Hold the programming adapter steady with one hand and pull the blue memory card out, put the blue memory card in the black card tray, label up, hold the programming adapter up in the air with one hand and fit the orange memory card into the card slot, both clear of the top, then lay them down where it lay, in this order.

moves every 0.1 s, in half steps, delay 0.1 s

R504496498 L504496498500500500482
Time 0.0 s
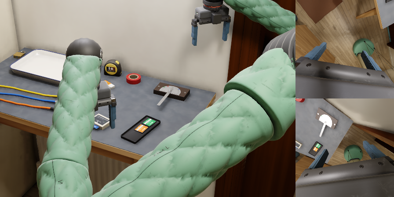C532 R559677631500600500594500533110e670670594 L465677495500600500594500534110e473647371

L503500510504500500500
L503508528512500501500
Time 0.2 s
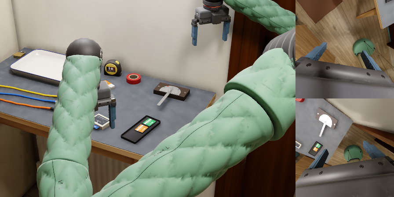C532 R559677631500600500594500533110e670670594 L465677495500600500594500534098e473647371

L503518555521500501500
L505526580529500499500
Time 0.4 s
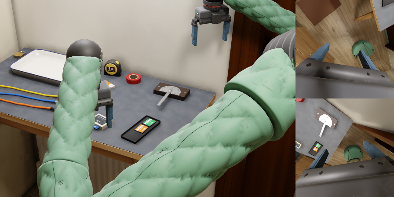C532 R559677631500600500594500533110e670670594 L465679499500600505594498534092e473648372

L503532602536502500500
L503536611538504501500
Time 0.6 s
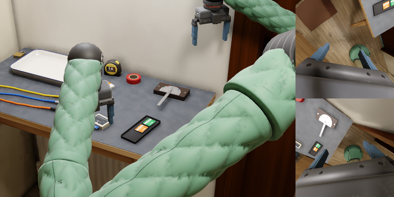C532 R559677631500600500594500533110e670669594 L465682509501599516594494533092e472650375

L504536608530506501500
L504532592514510502500
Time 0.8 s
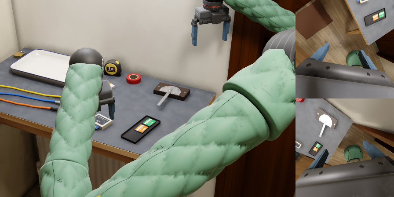C532 R559677631500600500594500533110e670669594 L465687521501596529595490530092e471653379

L505528580505514504500
L504524565498514505500e442440570
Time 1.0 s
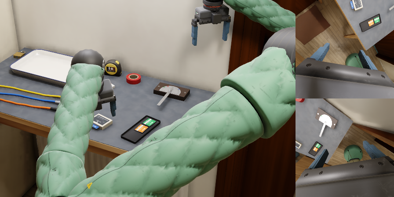C532 R559677631500600500594500533110e670669594 L465691531501595531596490526092e467651385

L502518548496512505500e450442568
L500512536494512505500e475494565
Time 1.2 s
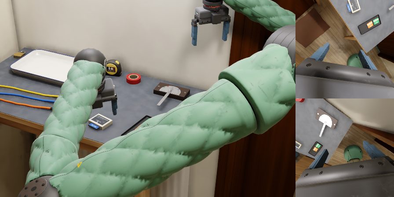C532 R559677631500600500594500533110e670670594 L465694537501595530597492521092e461645393

L502512535491512505500e500556565
R503496496 L504514538491512505500e512586572
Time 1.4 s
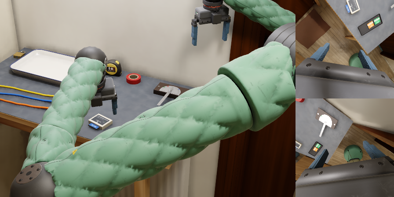C532 R559677631500600500594500533110e670670594 L465695541501596527598494517092e458642398

L506508529495508503500e506552555
L504502512e490496528
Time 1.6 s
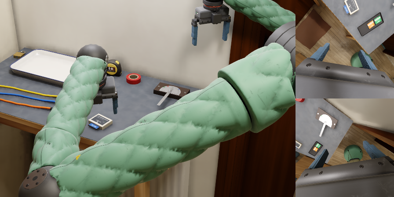C532 R559677631500600500594500533110e670670594 L465697545501597524599496513092e459650405

L502496499e480460513
Le479454511
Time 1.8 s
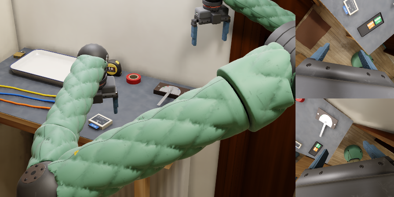C532 R559677631500600500594500533110e670670594 L465698547501597523599496513092e458649407

Le481458512
Le483460515
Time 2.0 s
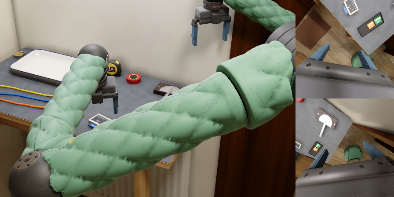C532 R559677631500600500594500533110e670670594 L465698546501597523599496513092e455642407

R502498499 L502496499e486466516
Le489474517
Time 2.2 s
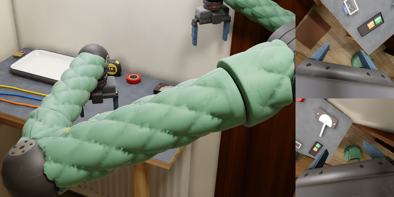C532 R559677631500600500594500533110e670670594 L465698546500597523599496513092e453636407

Le491480513
L503496496e493484513
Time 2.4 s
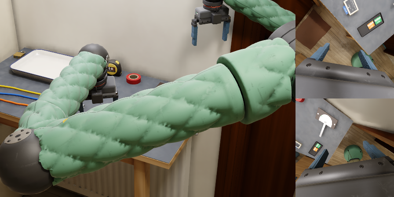C532 R559677631500600500594500533110e670670594 L465698546500597524599496513092e451631408

Le492480515
Le494488514
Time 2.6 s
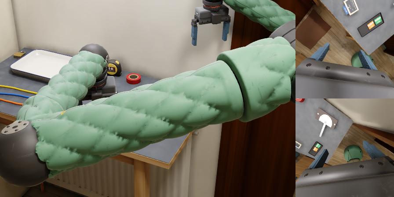C532 R559677631500600500594500533110e670670594 L465698546500597524599496513092e450627408

Le496496513
Le496496513
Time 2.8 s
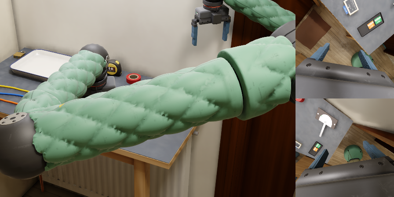C532 R559677631500600500594500533110e670670594 L465698546501597524599496513092e449623409

Le496496513
Le497498515
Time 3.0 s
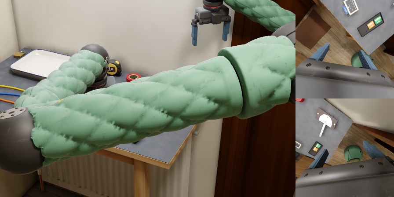C532 R559677631500600500594500533110e670670594 L465698546500597524599496513092e448620409

Le497500515
hold
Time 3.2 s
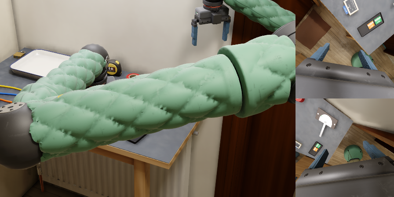C532 R559677631500600500594500533110e670670594 L465698546501597524599496513092e448618410

Le497504513
Le497498515
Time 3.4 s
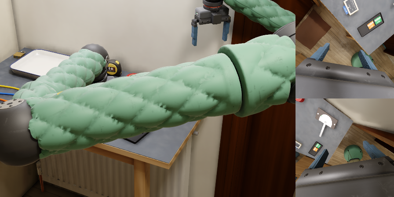C532 R559677631500600500594500533110e670670594 L465698546501597524599496513092e448616410

hold
Le497502515
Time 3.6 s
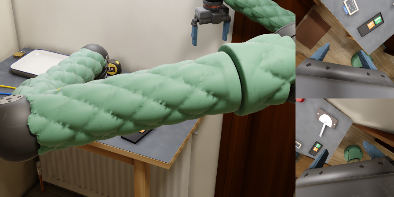C532 R559677631500600500594500533110e670670594 L465697546501597524599496513092e447614411

hold
Le497500515
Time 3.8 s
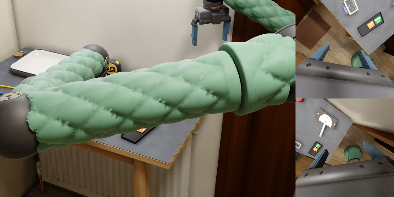C532 R559677631500600500594500533110e670670594 L465698546501597524599496513092e447613411

hold
Le497502513
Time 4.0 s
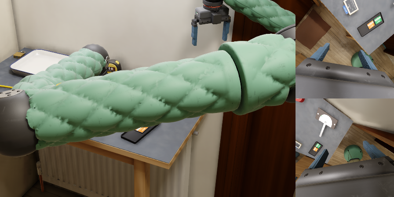C532 R559677631500600500594500533110e670670594 L465698546501597524599496513092e447612411

hold
Le497500515
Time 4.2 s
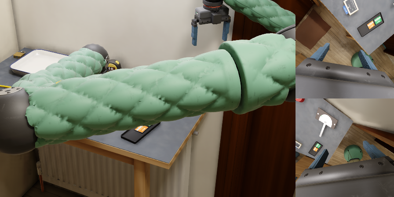C532 R559677631500600500594500533110e670670594 L465698546501597524599496513092e447611412

hold
L502494499e497500515
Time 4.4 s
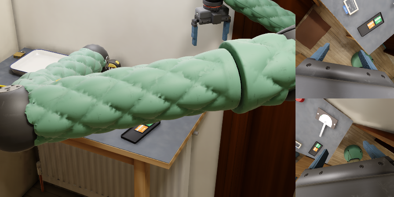C532 R559677631500600500594500533110e670670594 L465698546501597524599496513092e447610412

Le497498515
hold
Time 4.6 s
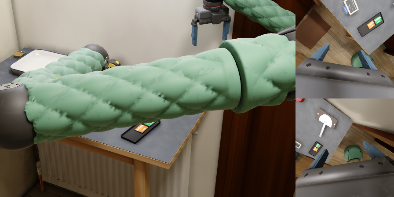C532 R559677631500600500594500533110e670670594 L465698546501597524599496513092e446609412

hold
Le497502515
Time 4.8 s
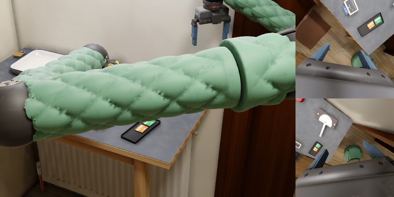C532 R559677631500600500594500533110e670670594 L465697546501597524599496513092e446608412

hold
Le496498518
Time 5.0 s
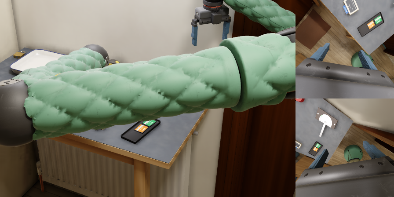C532 R559677631500600500594500533110e670670594 L465698546501597524599496513092e446607413

hold
hold
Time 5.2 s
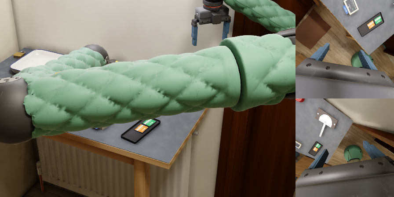C532 R559677631500600500594500533110e670670594 L465698546501597524599496513092e446606413

Le496498518
hold
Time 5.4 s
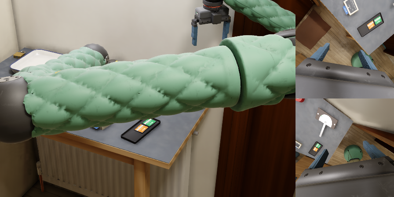C532 R559677631500600500594500533110e670670594 L465698546501597524599496513092e446606413

hold
Le496498518
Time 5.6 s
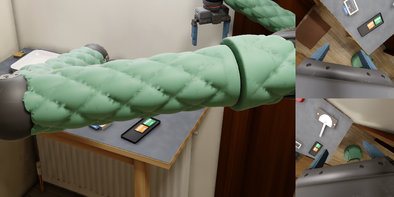C532 R559677631500600500594500533110e670670594 L465698546501597524599496513092e446605413

hold
Le495494521
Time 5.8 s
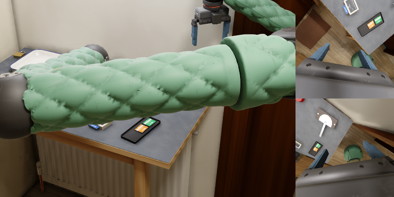C532 R559677631500600500594500533110e670670594 L465698546501597524599496513092e446605414

R495500496502502504460 L505502504496504502500
R457514482504512521460e496496502 L501514542483516506500
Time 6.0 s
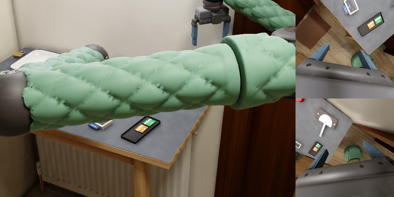C532 R559677631500600500594500533110e670670594 L465698546501597523599496513092e446604414

R417534466507524537460e500500500 L502536578468530512500
R401548456505532536460e478518484 L501544598456538516500
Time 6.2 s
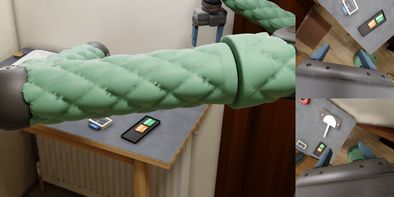C532 R553679628491600503596508528072e671670594 L465700552499599516600500505092e445604420

R403554446499534525469e447540462 L499542595452538516500
R413552439496534513500e431544452 L498536589450538517500
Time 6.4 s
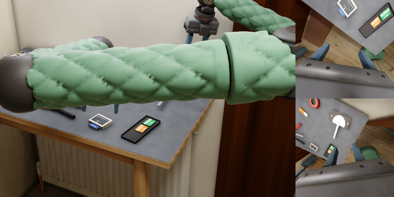C532 R542685624480598505597519517034e670672592 L465705562495600500599505491092e443608440

R419552434493536508500e424538449 L501534585449540519500
R426550434492534502500 L500530583451540518500
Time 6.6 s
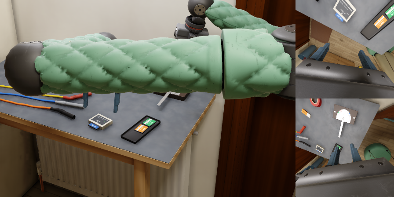C532 R533691618477597506597522504033e664676588 L464710572488598483597507476092e445611459

R429554431492534497500 L502530587449540519500
R432556433492536493500 L500532583451536518500e579532686
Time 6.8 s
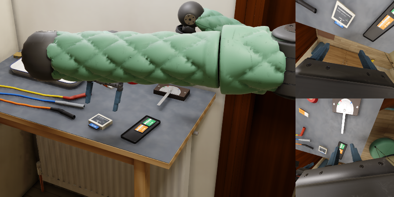C532 R524697611478597505597522490033e657680582 L463714581479592468592507460092e449613478

R432558433490538489500 L499536581455534516500e590534676
R431560430490538485500 L498542566464528514500
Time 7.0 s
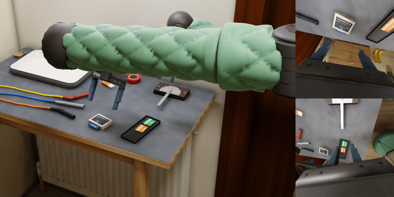C532 R517703604482598505595518476033e649683577 L463718590469584456585504448092e456615496

R434558433492536484500 L499550543478520509500
R438554431493534486500e404488444 L499550521488512506500
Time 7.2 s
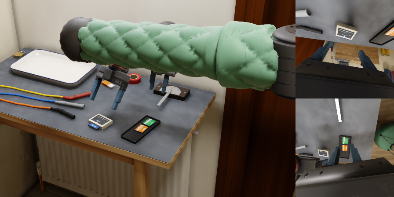C532 R509710598489599503592512463033e639685571 L462723596461577449580501440092e464618510

R447556440495530487500e417484448 L500540504
R460558453496524488500e430486455 L504524498
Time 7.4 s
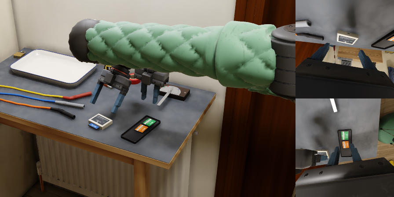C532 R503717591494600501587505451033e630684564 L462728598458574448578500437092e469622516

R476560470498516492500e448492464 L505510497
R487554484498510496500e465494475 L504502500
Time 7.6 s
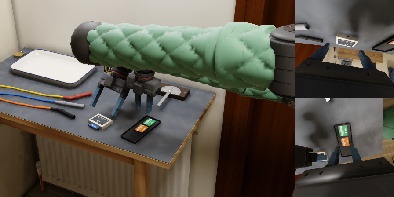C532 R499723586499600500583501445033e624684559 L462730598458574448578500437092e470624517

R498540496
R502524499 L504498500
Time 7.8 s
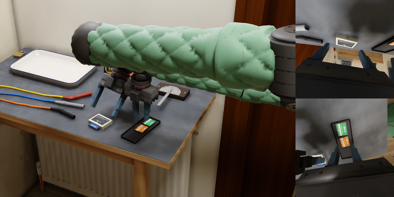C532 R497729585500600500582500442033e621685557 L462731598458574448578500437092e470624518

R504512498
hold
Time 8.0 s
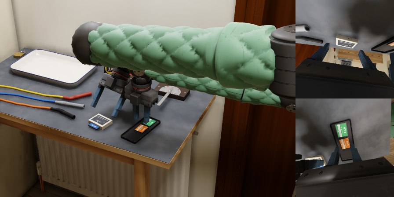C532 R497732585500600499582500442033e621685556 L463731598458574448578500437092e471624518

hold
L501496497
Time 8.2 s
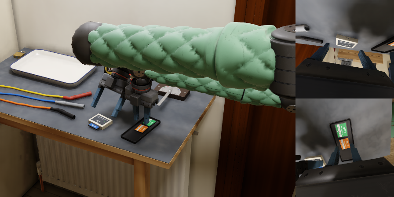C532 R498732585500600500582500442033e621685556 L462731598458574448578500437092e470624518

R502496499
hold
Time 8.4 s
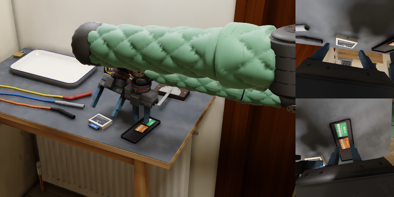C532 R497732585500600500582500442033e621685556 L462731598458574448578500437092e470624518

hold
hold
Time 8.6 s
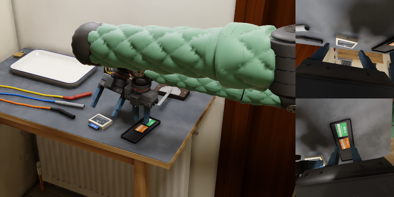C532 R497732585500600500582500442033e621685556 L462731598458574448578500437092e470624518

hold
L503494496
R505494497 L504492495
R505492497 L505492497
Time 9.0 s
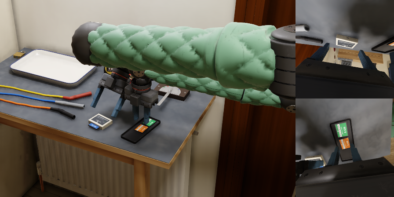C532 R497732585500600500582500442033e621685556 L462731598458574448578500437092e470624518

R505494497
hold
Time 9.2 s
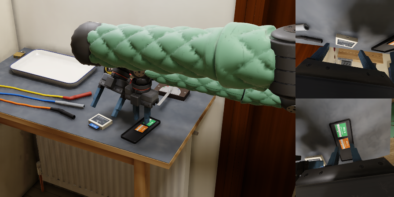C532 R498732585500600500582500442033e622686556 L463731598458574448578500437092e470624517

hold
R501508497 L504508498
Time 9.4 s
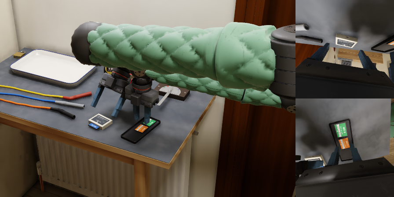C532 R498732585500600500582500442033e622686556 L463730598458574448578500437092e470624517

R501518497 L504518498
R503522496502500499500 L503524496500502500500
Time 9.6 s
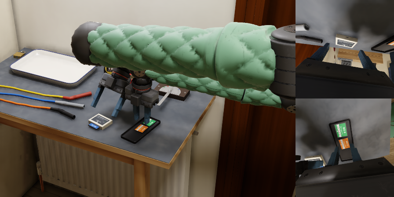C532 R498732585500600500582500442033e622686556 L463731598458574448578500437092e470625518

R502518499 L503520496
R502512499 L504512498
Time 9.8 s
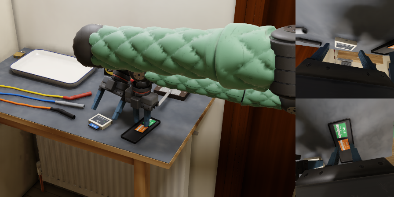C532 R498735585500600500582500442033e621686555 L463734598458574448578500437092e471626518

L502500499500500500500
hold
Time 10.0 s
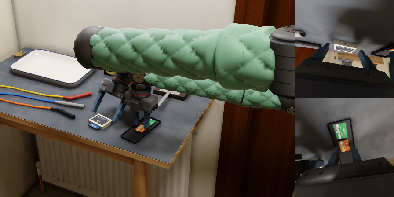C532 R498737585500600500582500442033e621687554 L463736598458574448577500437092e472627518

hold
R504502498 L504502498
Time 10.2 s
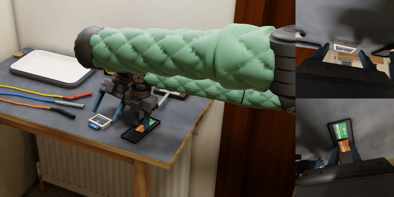C532 R498737585500600500582500442033e621687554 L463736598458574448577500437092e472627518

R504508498498500501500 L504508498
R504506498 L504512498
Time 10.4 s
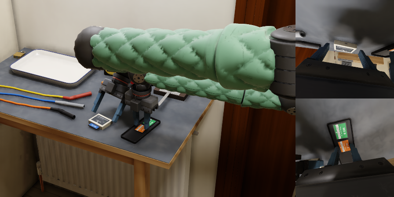C532 R498737585500600500582500442033e621687554 L463736598458574448577500437092e472628518

R504500498 L502510499
hold
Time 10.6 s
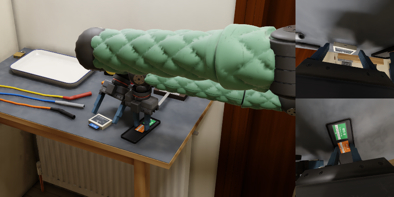C532 R498739585500600500582500442033e621687554 L463738598458574448577500437092e472629519

L504498498
R503496496501500502506 L504496498500500500460
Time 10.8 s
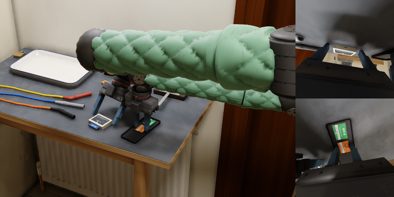C532 R498739585500600500582500442033e622687554 L463739598458574448577500437092e473629519

L504496498500500500460
L504496498501500502460
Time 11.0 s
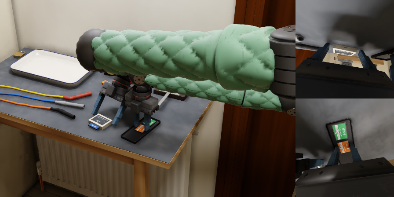C532 R498739585500600500582500442033e622687554 L463739598458574448577500437089e473629519

R502496499 L504496498501500502460
L502496499500500500490
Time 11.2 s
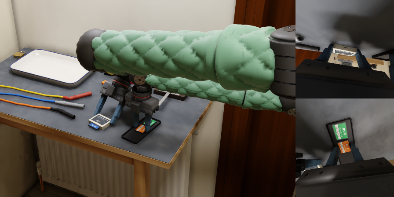C532 R498739585499600500582500442039e622688554 L463739598458574448577500437070e473630519

R502500499 L502496499500500500490
R502504499 L504496498500500500490
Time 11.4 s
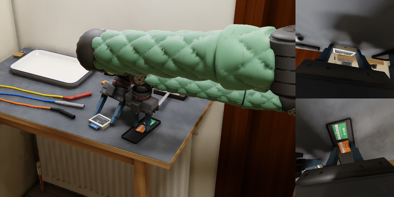C532 R498739585499600500582500442039e622687554 L463739598458574448577500437070e473630519

R504506498
R504506498
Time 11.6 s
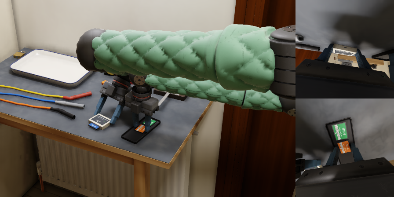C532 R498739585499600500582500442039e622688554 L463739598458574448577500437070e473630519

hold
hold
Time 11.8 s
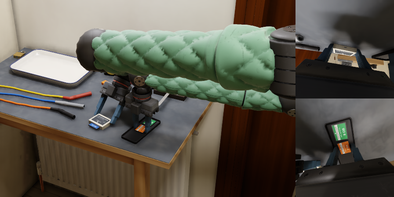C532 R498740585499600500582500442039e622688553 L463739598458574448577500437070e473630519

R502498499500500500461
hold
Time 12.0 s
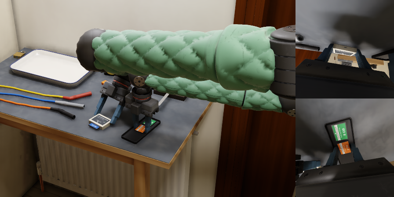C532 R498740585500600500582500442039e622688553 L463739598458574448577500437070e473630519

R504496498
hold
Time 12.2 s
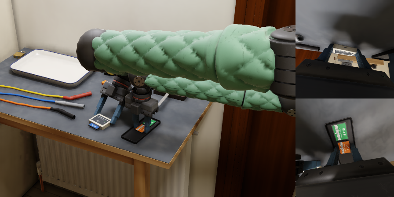C532 R498740585500600500582500442036e621688553 L463739598458574448577500437070e473630519

hold
hold
R502480499 L502476499
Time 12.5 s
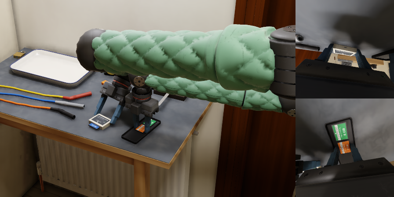C532 R498740585500600500582500442035e622688553 L463739598458574448577500437070e473630519

R508464498500496500500 L502456499500498500500e505488509
R529458490500484500500 L509440504500486500500e509484518
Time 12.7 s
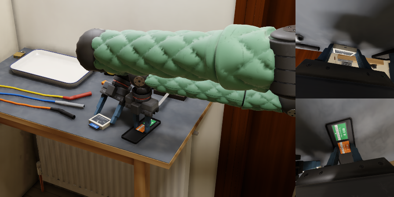C532 R498739585500600500582500442035e622688554 L463738598458574448577500437070e472629519

R555464481500470500500 L518436509500470500500
R576480473500456500500e561520532 L527448518500454500500
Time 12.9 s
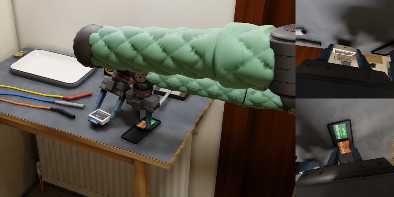C532 R500735584500600500584500446035e624688555 L463733598460574447580500439070e471625518

R582494472500452500500e568518533 L531468522498446501500
R570512478499460498500 L536482527498442501500
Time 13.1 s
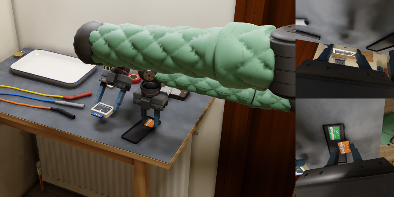C532 R507733581499600501591501460035e632691558 L466727600469575441588500453070e472625520

R546524485497472499500 L534484527500442500500
R522532491 L532486524500442500500
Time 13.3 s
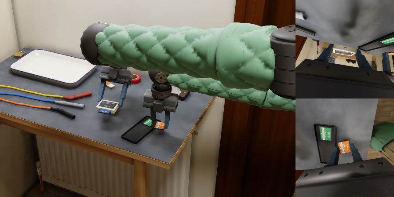C532 R515734579499600501597501474035e640694561 L469725603482574435596500473070e476628523

R508530494500496500500 L532484524500440500500e548532541
R503520496 L534482527500442500500e548526541
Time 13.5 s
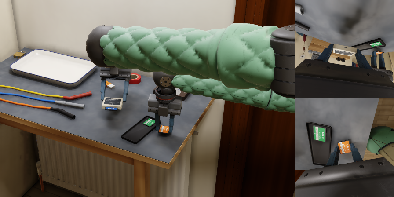C532 R518738578499600500598501480035e643695561 L473724606496574433600500495070e478630526

R504512498500500500516 L538480530500440500500e545528535
R504504500500500500500 L537484528500442500500e540528529
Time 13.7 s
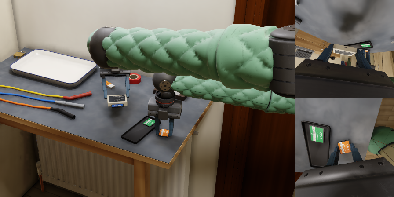C532 R517741578500600500598500481035e643696560 L476722610511574434599500517070e481632528

L536482531500442500500
L532482533500442500500
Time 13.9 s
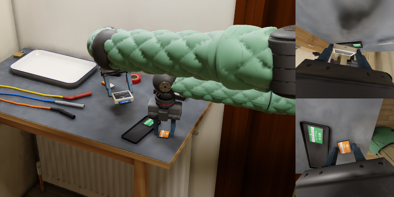C532 R518741578500600500598500481051e643696560 L479721613525574438593500537070e482633528

L532484531500446500500
L525488523500458500500
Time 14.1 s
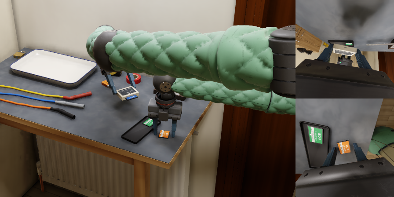C532 R518741578500600500598500481051e643696560 L483719617537574444583500556070e482635528

L517490516501472502500
L510492506503484501500
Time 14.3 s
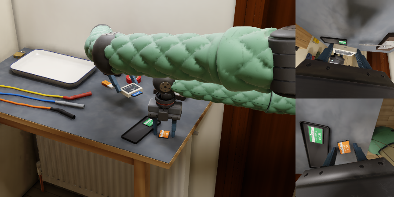C532 R518741578500600500598500481051e643696560 L485718620546574451573501569070e481636527

L507494501502494499500
L504496498500498500500
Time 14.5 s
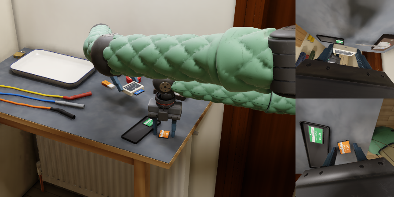C532 R518741578500600500598500481051e643696560 L486718621549574454568500573070e480636525

hold
hold
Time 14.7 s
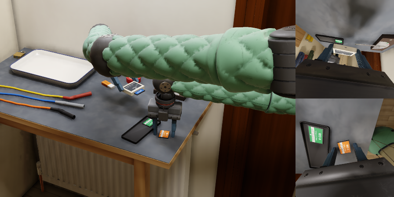C532 R518741578500600500598500481051e643696560 L486718621549574455567500574070e480636525

hold
R504480498500500500503
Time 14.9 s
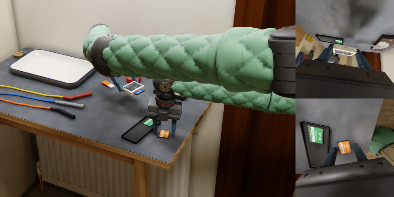C532 R518741578500600500598500481051e643696560 L486718621549574455567500574070e480636525

R503460501500496500500
R496444513500480500500
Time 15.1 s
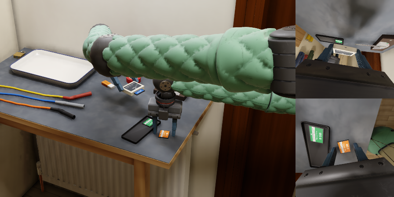C532 R518739578500600500598500481054e643696560 L486718621549574455567500574070e480636525

R488438529500462500500
R483444542500446500500
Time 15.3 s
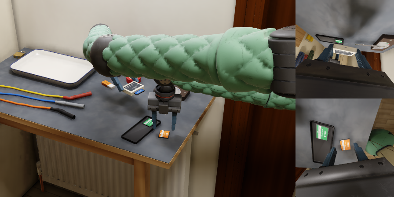C532 R517733580500600500600500490054e643694562 L486718621549574455567500574070e480636525

R482456548500438500500e468432552
R481462550500436500500
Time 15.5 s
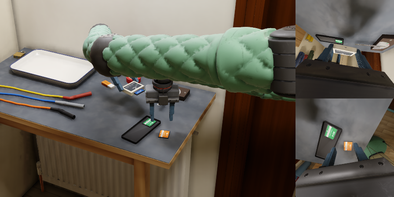C532 R515728585500600500599500511054e641688567 L486718621549574455567500574070e480636525

R480460553500434500500
R479460551498434501500
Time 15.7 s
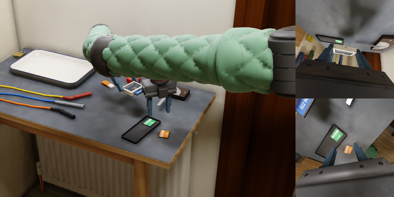C532 R512725590500600500594500535054e639681573 L486718621549574455567500574070e480636525

R478462549499438503500
R472470550501448502500
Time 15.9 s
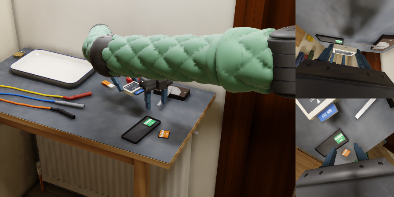C532 R510721596500600499583500556054e636675577 L486718621549574455567500574070e480636525

R466478551500462500500
R467486541500480500500
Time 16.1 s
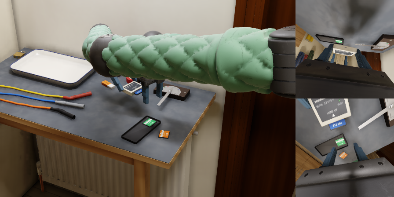C532 R506718602500600500571500570054e633669579 L486718621549574455567500574070e480636525

R474492529501492502500
R487498514
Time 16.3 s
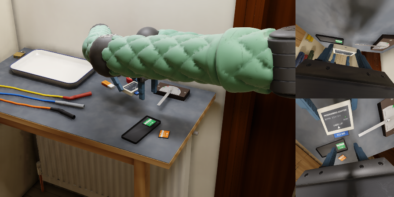C532 R502718606500600499567500574054e628665580 L486718621549574455567500574070e480636525

R496496505
R500496500
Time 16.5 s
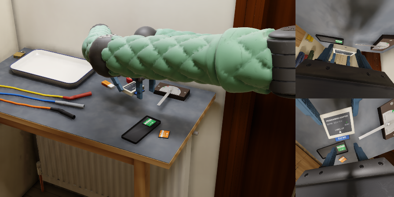C532 R501718607500600500567500574054e626664579 L486718621549574455567500574070e480636525

hold
hold
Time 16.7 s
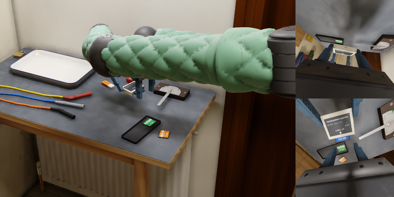C532 R501718607500600500567500574054e626663579 L486718621549574455567500574070e480636525

hold
hold
R496498505
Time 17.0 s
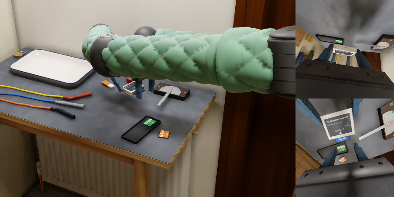C532 R501718607499600500567500574054e626663579 L486718621549574455567500574070e480636525

R489500510500502500500
R486500512
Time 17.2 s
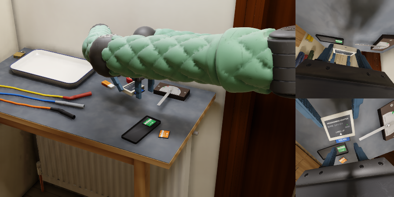C532 R500718608499600500567501574054e625663579 L486718621549574455567500574070e480636525

R488500513
R492498511
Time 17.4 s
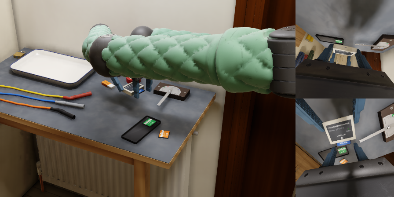C532 R498719610500600500568500574054e623662578 L486718621549574455567500574070e480636525

R495496507
R497496504
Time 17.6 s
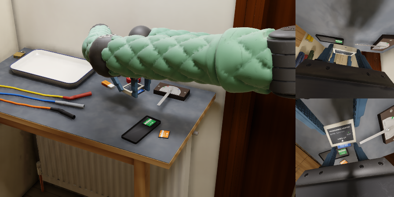C532 R497719611500600500568500574054e621661577 L486718621549574455567500574070e480636525

hold
hold
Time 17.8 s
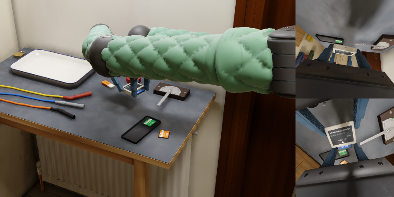C532 R496719611500600500568500574054e620660577 L486718621549574455567500574070e480636525

R504496498500500500460
R504496498500500500460
R504496498500500500460
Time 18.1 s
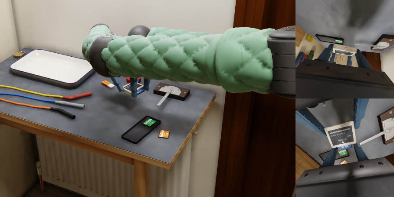C532 R496719611500600500568500574053e620660577 L486718621549574455567500574070e480636525

R504496498500500500490
R504496498500500500490
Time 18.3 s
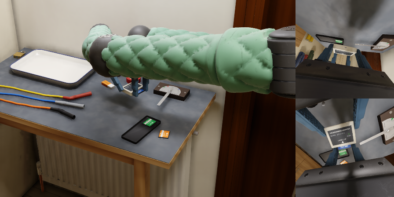C532 R496719611500600500568500574042e620660577 L486718621549574455568500574070e480636525

R504496498501500502490
hold
hold
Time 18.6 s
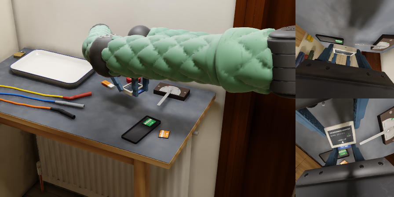C532 R496719611500600500568500574042e620660577 L486718621549574455567500574070e480636525

hold
hold
R506494495
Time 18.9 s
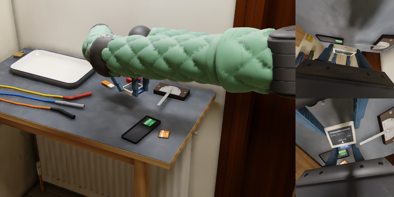C532 R496719611499600500568500574042e620660577 L486718621549574455567500574070e480636525

R511494490
R514496488e489492497
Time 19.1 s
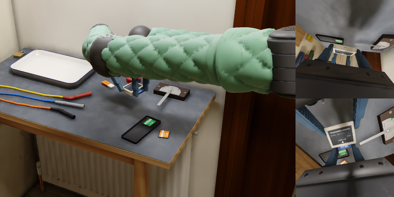C532 R497719611499600500568500574042e621660577 L486718621549574454568500574070e480636525

R515496486
R520496481
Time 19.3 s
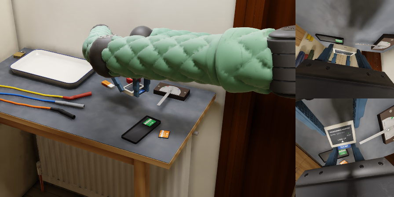C532 R498719611499600501568500574042e622661578 L487718620550574454568500574070e480636525

R522496477
R521496480
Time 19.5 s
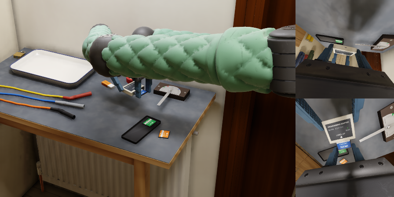C532 R500719609499600500568500574042e624662579 L486718621549574455568500574070e480636525

R521496480
R515496486
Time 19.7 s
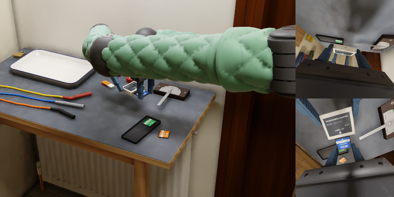C532 R501719607499600500568500574042e626663579 L486718621549574455567500574070e480636525

hold
hold
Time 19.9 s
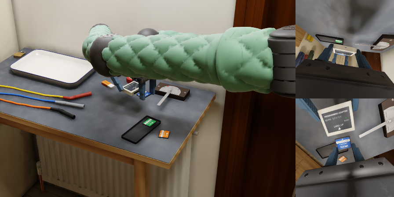C532 R503719606499600500568500574042e628665579 L486718621549574455567500574070e480636525

hold
hold
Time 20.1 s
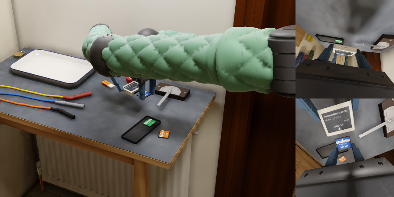C532 R503719606499600500568500574042e628665579 L486718621549574455567500574070e480636525

R513496486
R521498471
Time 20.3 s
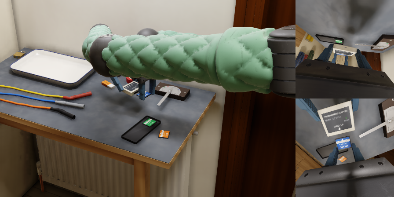C532 R503719605499600500568500574042e628665579 L486718621549574455567500574070e480636525

R510508445500496500500
R488514423499490498500
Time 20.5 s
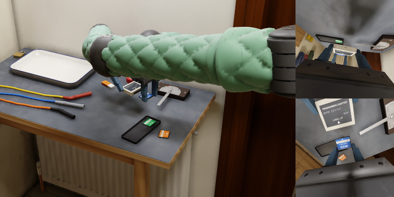C532 R505719602499600500568501574042e631667580 L486718621549574455567500574070e480636525

R473520408499488498500
R469524408500488500500e455508465
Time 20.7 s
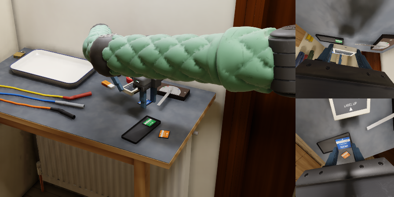C532 R503721593500600500564500577042e630669577 L486718621549574455567500574070e480636525

R474536428502490499500 L503498496
R483542450500492500500
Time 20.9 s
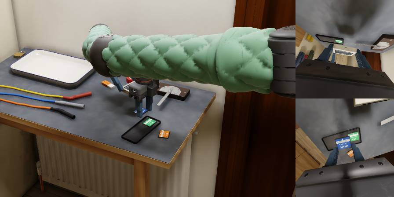C532 R499725584500600500561500579042e627671574 L486718621549574455567500574070e480636525

R497540477
R502532490
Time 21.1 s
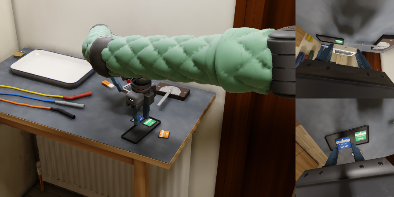C532 R497730580500600500559500581042e625672571 L486718621549574455567500574070e480636525

R504518498
R502504499 L504494498
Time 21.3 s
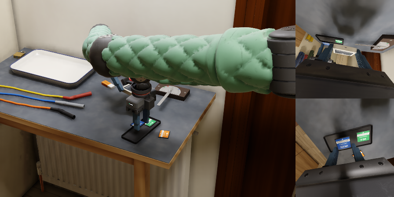C532 R497733579500600500559500581042e625674570 L486718621549574455567500574070e480636525

hold
R501496497
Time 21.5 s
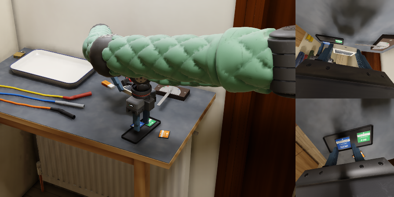C532 R497734579500600500559500581042e624674569 L486718621549574455567500574070e480636525

hold
L503496496
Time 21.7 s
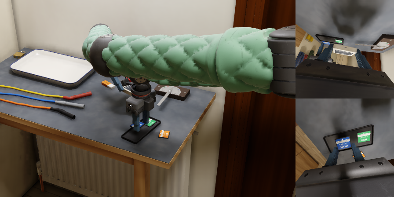C532 R497734579500600500559500581042e624674569 L486718621549574455567500574070e480636525

hold
hold
R503508496500498500500 L504496498
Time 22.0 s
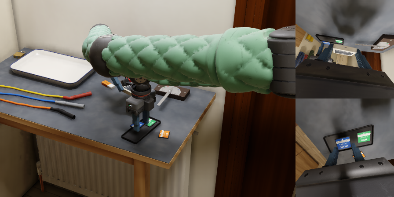C532 R497734579500600500559500581042e624674569 L486718621549574455567500574070e480636525

R504520495500496500500
R504524495
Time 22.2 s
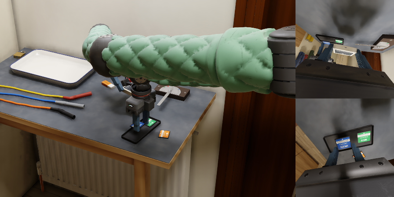C532 R497735579500600500559500581042e624674569 L486718621549574455567500574070e480636525

R504520498
R503514496
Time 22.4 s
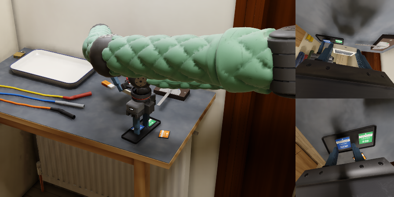C532 R498738579500600500558500582042e624675568 L486718621549574455567500574070e480636525

R503508496501500502510
R504502498501500502508
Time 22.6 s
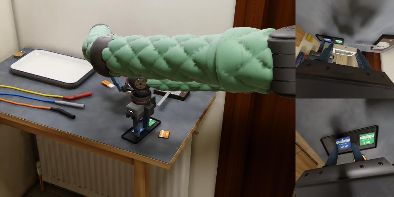C532 R497740579500600500558500582042e624676568 L486718621549574455567500574070e480636525

hold
hold
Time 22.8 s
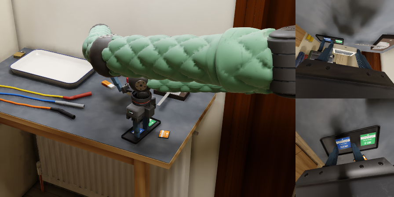C532 R497740579500600500558500582043e625677568 L486718621549574455567500574070e480636525

hold
hold
R502478499500500500505
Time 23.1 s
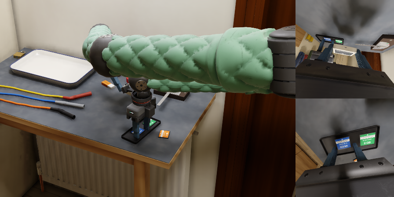C532 R498740579500600500558500582050e625677568 L486718621549574455567500574070e480636525

R508460498500496500500
R538462496500482500500
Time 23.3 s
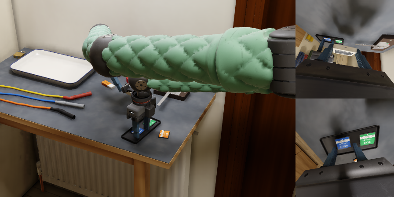C532 R498739579500600500558500582050e625676568 L486718621549574455567500574070e480636525

R573476494500466500500e553502538
R594492495500456500500e575506545
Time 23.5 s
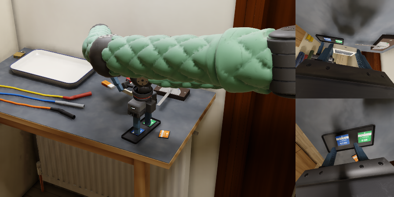C532 R500735578500600500553500585055e628676570 L486718621549574455567500574070e480636525

R591500494500456500500e571504538
R573504494499466498500 L504496498
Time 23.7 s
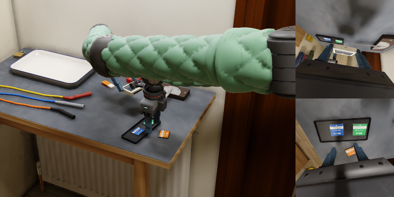C532 R510734578499600501539500592055e637677576 L486718621549574455567500574070e480636525

R549502495499476498500
R525502496
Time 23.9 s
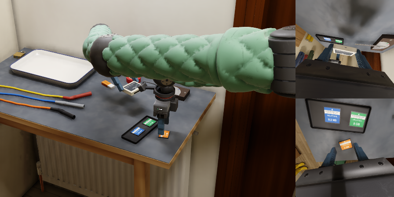C532 R518735578500600501526499596055e645678580 L486718621549574455567500574070e480636525

R513500498500494500500
L503496496
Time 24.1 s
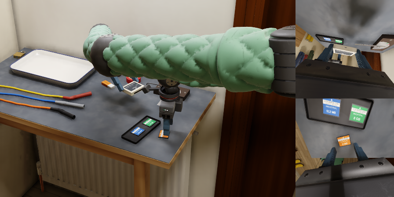C532 R521735577500600501521500598055e648678581 L486718621549574455567500574070e480636525

hold
hold
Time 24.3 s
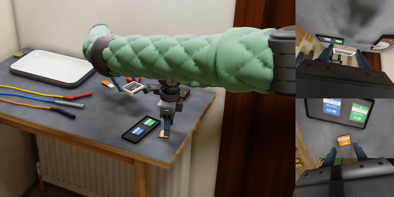C532 R521735577500600501520500598055e648678581 L486718621549574455567500574070e480636525

R504508500
R504518500499500498500
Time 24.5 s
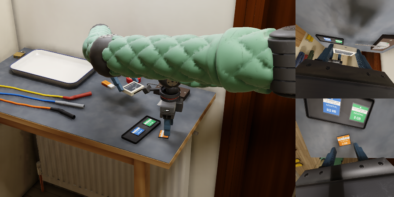C532 R521735577500600500520500598055e648678581 L486718621549574455568500574070e480636525

R504522500
R504520498
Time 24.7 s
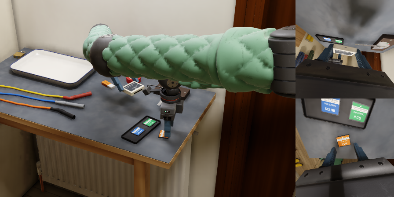C532 R522737577500600500520500598055e648679580 L486718621549574455567500574070e480636525

R504516498
R502508499 L504496498
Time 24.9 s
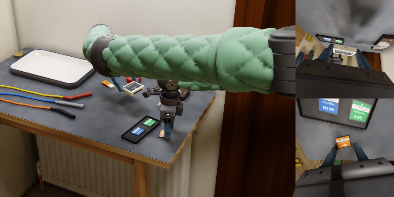C532 R522740577501600500520500598055e648679579 L486718621549574455567500574070e480636525

hold
R502498499501498502460
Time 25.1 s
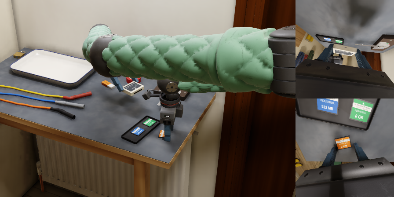C532 R522741577501600500520500598055e648680579 L486718621549574455567500574070e480636525

R502498499500498500460
R502498499500500500460
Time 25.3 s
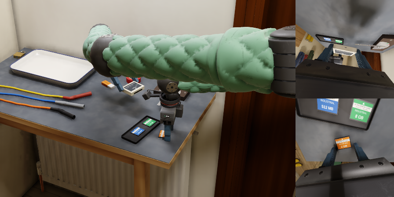C532 R522741577500600500520500598055e648680579 L486718621549574455567500574070e480636525

R504498498500502500460
R504498498500500500490
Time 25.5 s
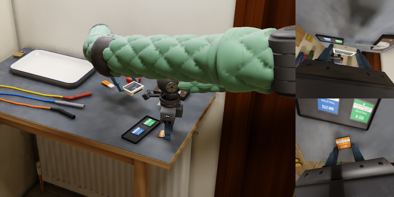C532 R522741577501600500519500598042e648680579 L486718621549574455567500574070e480636525

R504498498500500500490
R502498499500500500490
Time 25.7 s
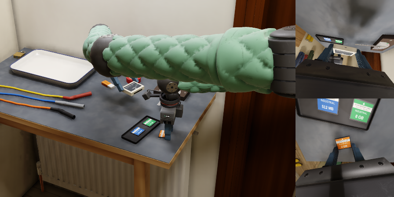C532 R522741577501600500519500598042e648680579 L486718621549574455567500574070e480636525

hold
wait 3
R504480498
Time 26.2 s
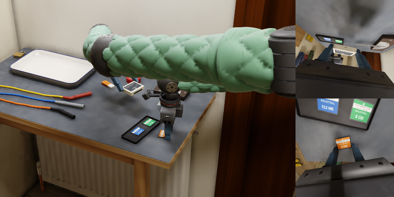C532 R522741577501600500520500598042e648680579 L486718621549574455567500574070e480636525

R501460502500502500500
R492440515501512502500
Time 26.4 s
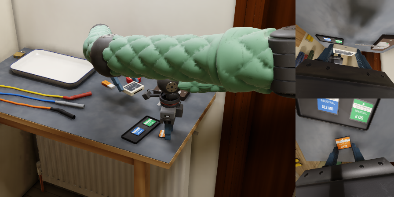C532 R522740577501600500520500598042e648680579 L486718621549574455567500574070e480636525

R482434534500524500500
R468436557500538500500
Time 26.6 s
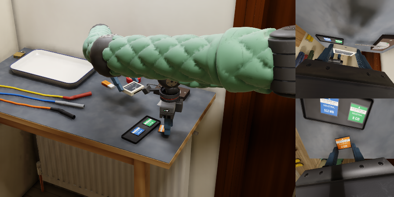C532 R521735579500600500523500597042e648678580 L486718621549574455567500574070e480636525

R459446573501548502500e442464500
R456454581501552502500e438462498
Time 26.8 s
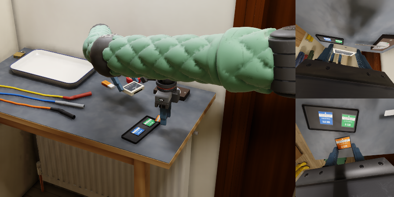C532 R517728585500600499536500593042e644675581 L486718621549574455567500574070e480636525

R455456579501550502500e433460492
R460468563501536502500e435464488
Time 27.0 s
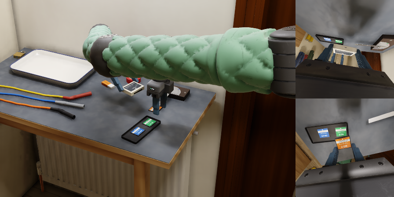C532 R512723593500600499553501585042e639671581 L486718621549574455567500574070e480637525

R466478547501522502500e440466488
R473488534
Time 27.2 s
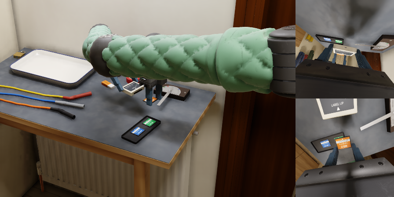C532 R508720601500600499565501576042e634668581 L486718621549574455567500574070e480636525

R481492523
R488496513503500501500
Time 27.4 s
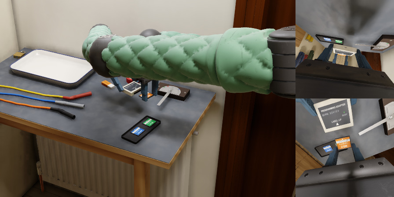C532 R504719605499600499568501573042e630665580 L486718621549574455567500574070e480636525

R496496505
hold
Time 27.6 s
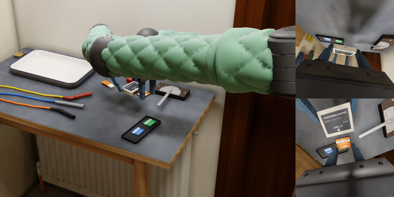C532 R502719606499600500568501573042e628664580 L486718621549574455567500574070e480636525

hold
hold
hold
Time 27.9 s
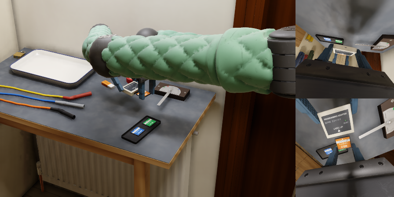C532 R502719607499600500568500573042e628664580 L486718621549574455567500574070e480636525

hold
R500496500498498501500
R496494502497498499500
R495494503
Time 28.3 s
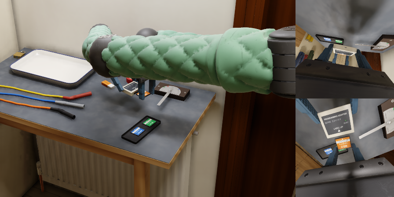C532 R502719607499600500568501574042e627664580 L486718621549574455567500574070e480636525

R494494505
R494496505
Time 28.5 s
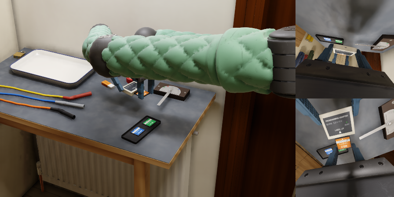C532 R501719607500600499567501574042e626663579 L486718621549574455567500574070e480636525

R496496505
R499496503
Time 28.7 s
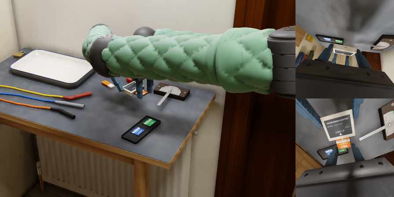C532 R500719608500600499567501574042e625662579 L486718621549574455568500574070e480636525

hold
hold
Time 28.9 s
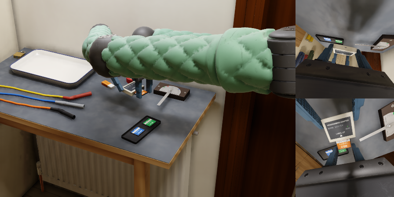C532 R500719609500600499567501574042e624662579 L486718621549574455568500574070e480636525

R497496504
R491496509
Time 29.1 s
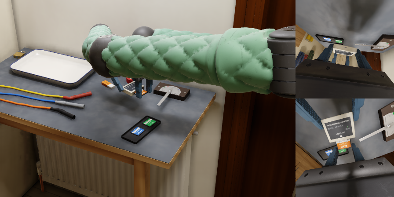C532 R500719609500600499567501574042e624662579 L486718621549574455567500574070e480636525

R489496510
R489496510
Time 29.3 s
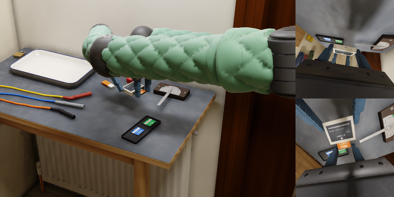C532 R498719610500600499567501574042e622661578 L486718621549574455567500574070e480636525

R489496510
R490496512
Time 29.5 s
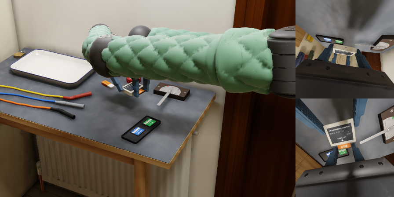C532 R497719611500600498567501574042e621660578 L486718621549575455567500574070e480636525

R490496512
R492494511
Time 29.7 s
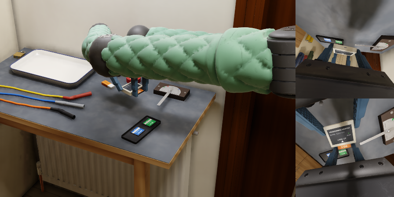C532 R496719612501600498567501574042e619659577 L485718622549575456567500574070e480636525

R495494507
R497494504
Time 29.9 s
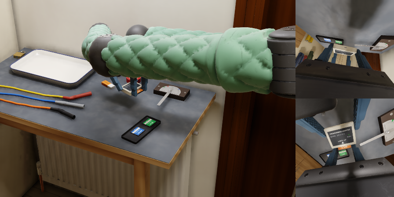C532 R495719613501600498567501574043e618658577 L485718622549576456567500574070e480636525

R504494498
R508494494
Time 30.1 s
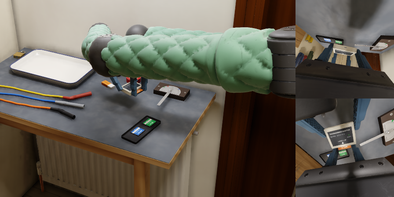C532 R495719613501600498567501574042e617658576 L485718622549575456567500574070e480636525

R511494490
R512494489
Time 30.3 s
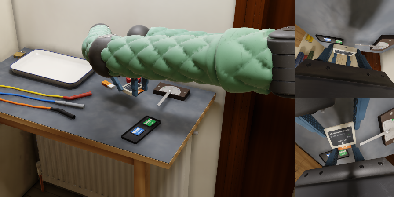C532 R496719612500600499567501574042e619659577 L486718621549575455567500574070e480636525

hold
R508496494500498500500
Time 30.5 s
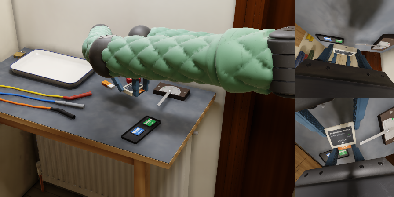C532 R497719611499600499567501574042e620660577 L487718620550574454568500574070e480637525

hold
hold
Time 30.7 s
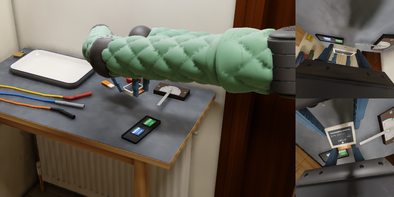C532 R497719611499600500567501574042e621660578 L487718621550574454568500574070e480637525

R503494496
R501496497499500498516
hold
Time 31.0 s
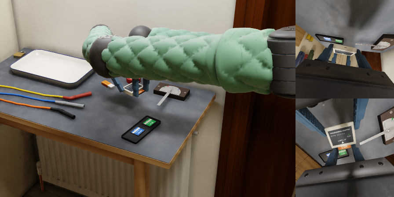C532 R497719611499600500567501574042e621660578 L487718621550574454567500574070e480637525

hold
hold
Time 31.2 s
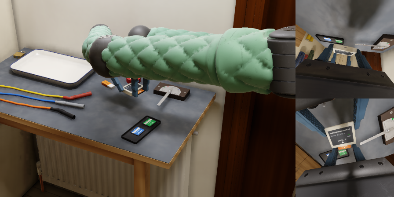C532 R496719611500600499567501574056e620660577 L486718621549574455568500574070e480637525

hold
hold
R516492487
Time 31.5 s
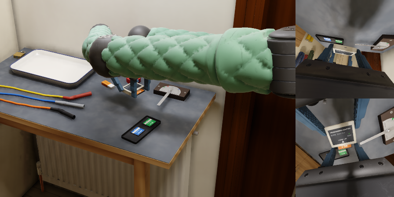C532 R496719611500600499567501574058e620660577 L486718621549574455567500574070e480636525

R532488475500500500540 L503496496500502500500e534504532
R553480464498500501540 L500498491500510500500e538504539
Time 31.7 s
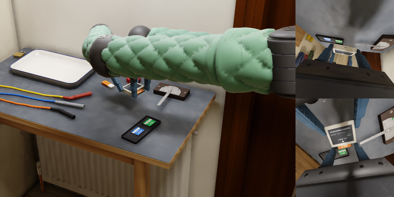C532 R497719610500600499567501574058e621660578 L486718621549574455567500574070e480636525

R569468456498500501540 L495500485500520500500e541506544
R583456460500500500539e568520528 L485504476500534500500
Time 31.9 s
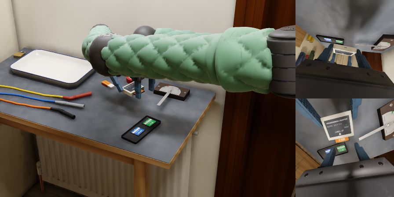C532 R502717607500600499567501574070e628664580 L486718620548574453570500572070e480635526

R586446467 L477506469500546500500
R587442472 L473508464498554501500
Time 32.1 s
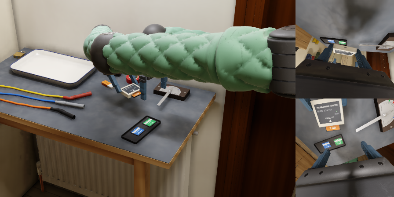C532 R510713603499600500567501574098e637667583 L484719618543574448577500563070e481635527

R578448473 L472512463498556501500
R559462479 L473512464500556500500
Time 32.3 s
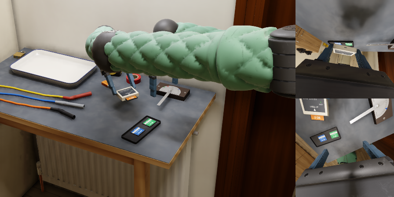C532 R520707600499600500567501574109e646668587 L481720615532574441588500547070e482634528

R540472486 L472510467500556500500
R521484492 L470510468498556501500e517496516
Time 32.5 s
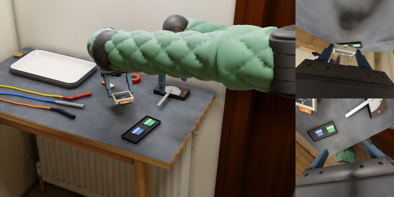C532 R526703598499600500567501574109e651670588 L478722611519574436596500528070e481634527

L471510470498554501500e512492514
L471510470500556500500e504492507
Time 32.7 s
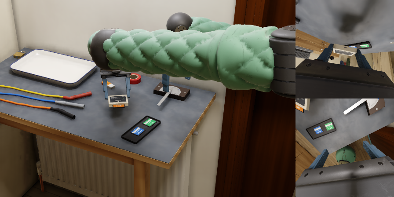C532 R529701597499600500567501574109e653670589 L475724608506574433600500508070e480632527

L474510471500556500500e498496501
L474508471500556500500e495494498
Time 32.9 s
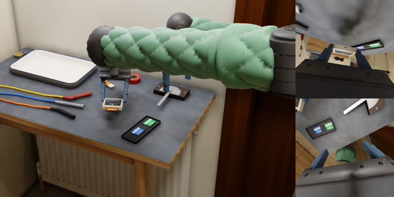C532 R529701597500600499567501574109e653670589 L471725605492574433599500487070e478630525

R504496498 L474512471500556500500e492494493
L477514476500552500500
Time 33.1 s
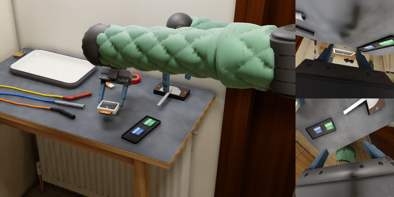C532 R529702597500600499567501574109e653670589 L468727602478574436594500467070e475627523

L478520480498546501500
L486530487498530501500
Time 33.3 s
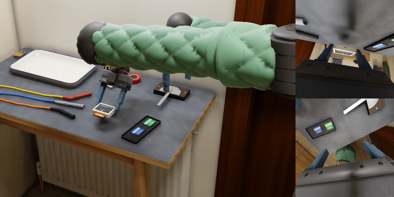C532 R529701597500600499567501574109e653670589 L465729600466574442586500449070e472625520

L494538492500514500500
L500534496
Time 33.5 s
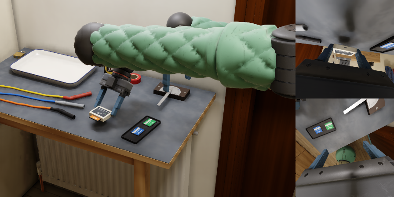C532 R529701597500600499567501574109e653670589 L463732598459573446579499439070e472626519

L503526496500502500500
L504516498
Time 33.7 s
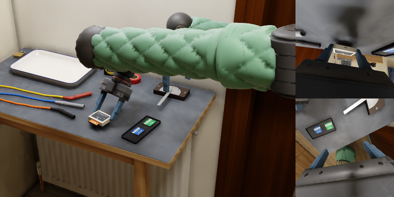C532 R529701597500600499567501574109e653670589 L463736598458574447578499438070e472628519

L504508498
L504500498
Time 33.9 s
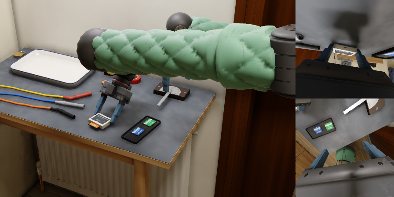C532 R528701597500600499567501574109e653670589 L463739598458573447578499437070e473630519

L504498498501500502526
hold
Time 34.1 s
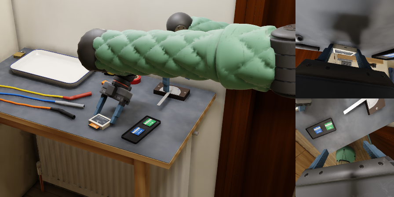C532 R529701597500600499567501574109e653670589 L463739598458573447578499437070e473630519

hold
hold
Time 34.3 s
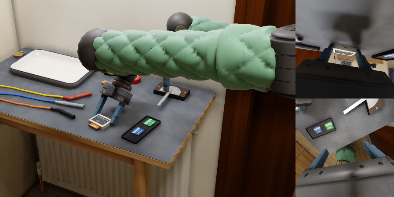C532 R529701597500600499567501574109e653670589 L463739598457573447578500437078e473630519

hold
hold
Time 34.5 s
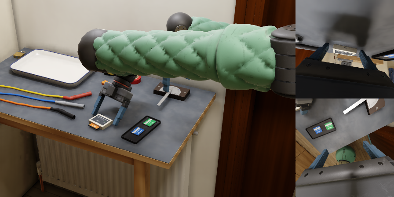C532 R529701597500600499567501574109e653670589 L463740598457573447578500437095e473630519

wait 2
L502478499500500500515e512498514
L501456497e503486510
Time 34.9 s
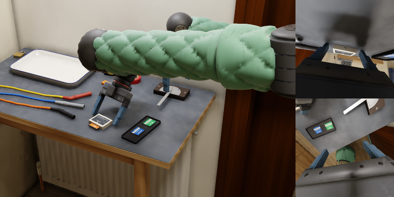C532 R529701597500600499567501574109e653670589 L463740598457573447578500437096e473630519

L495430496e493472499
L488416490e487466491
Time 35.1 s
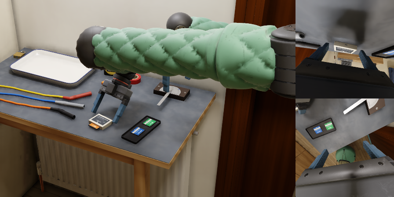C532 R529701597500600499567501574109e653670589 L463736598457573447578500437099e472627519

L477406489e484462486
L473412487e486466489
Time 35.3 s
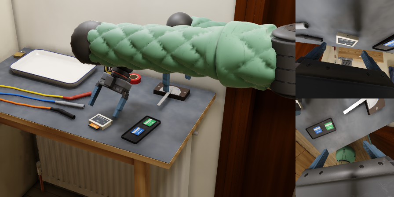C532 R529701597500600499567501574109e653670589 L461727597457574447578500437110e469622516

L477428489
L483450493
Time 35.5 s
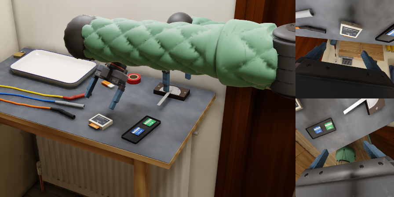C532 R529701597500600499567501574109e653670589 L458718596457574447578500437110e466617513

L494474496
hold
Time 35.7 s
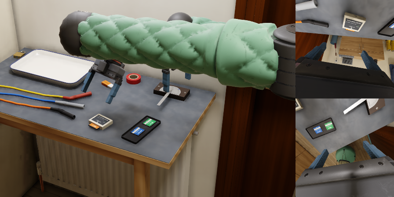C532 R529701597500600499567501574109e653670589 L456713595457574447578500437110e464614511

L504496498500500500500
hold
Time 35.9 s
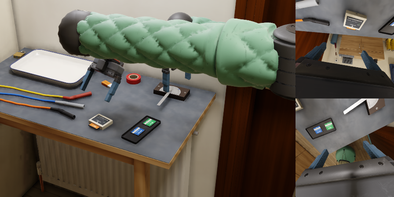C532 R529701597500600499567501574109e653670589 L456712595458573447578500437110e464614511

hold
hold
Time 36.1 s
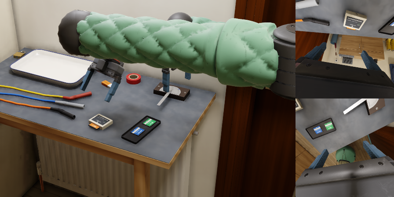C532 R529701597500600499567501574109e653670589 L456712595458574447578499437110e464614511

hold
hold
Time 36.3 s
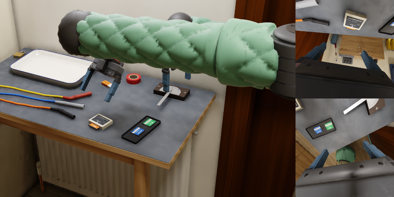C532 R529701597500600499567501574109e653670589 L456712595458574447578500437110e464614510

hold
hold
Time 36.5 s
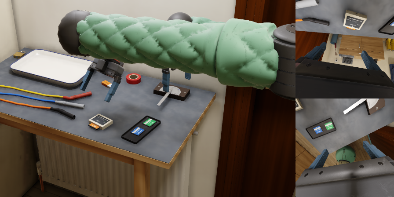C532 R529701597500600499567501574109e653670589 L456712595458574447578500437110e464614510

hold
hold
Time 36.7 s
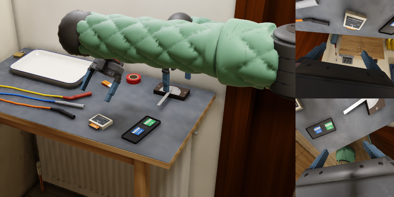C532 R529701597500600499567501574109e653670589 L456712595458574447578499437110e464614511

hold
hold
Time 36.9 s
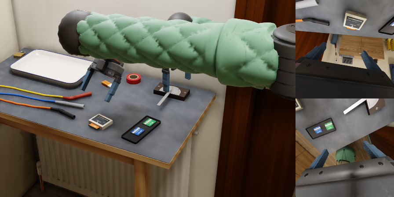C532 R529701597500600499567501574109e653670589 L456712595458574447578499437110e464614511

done
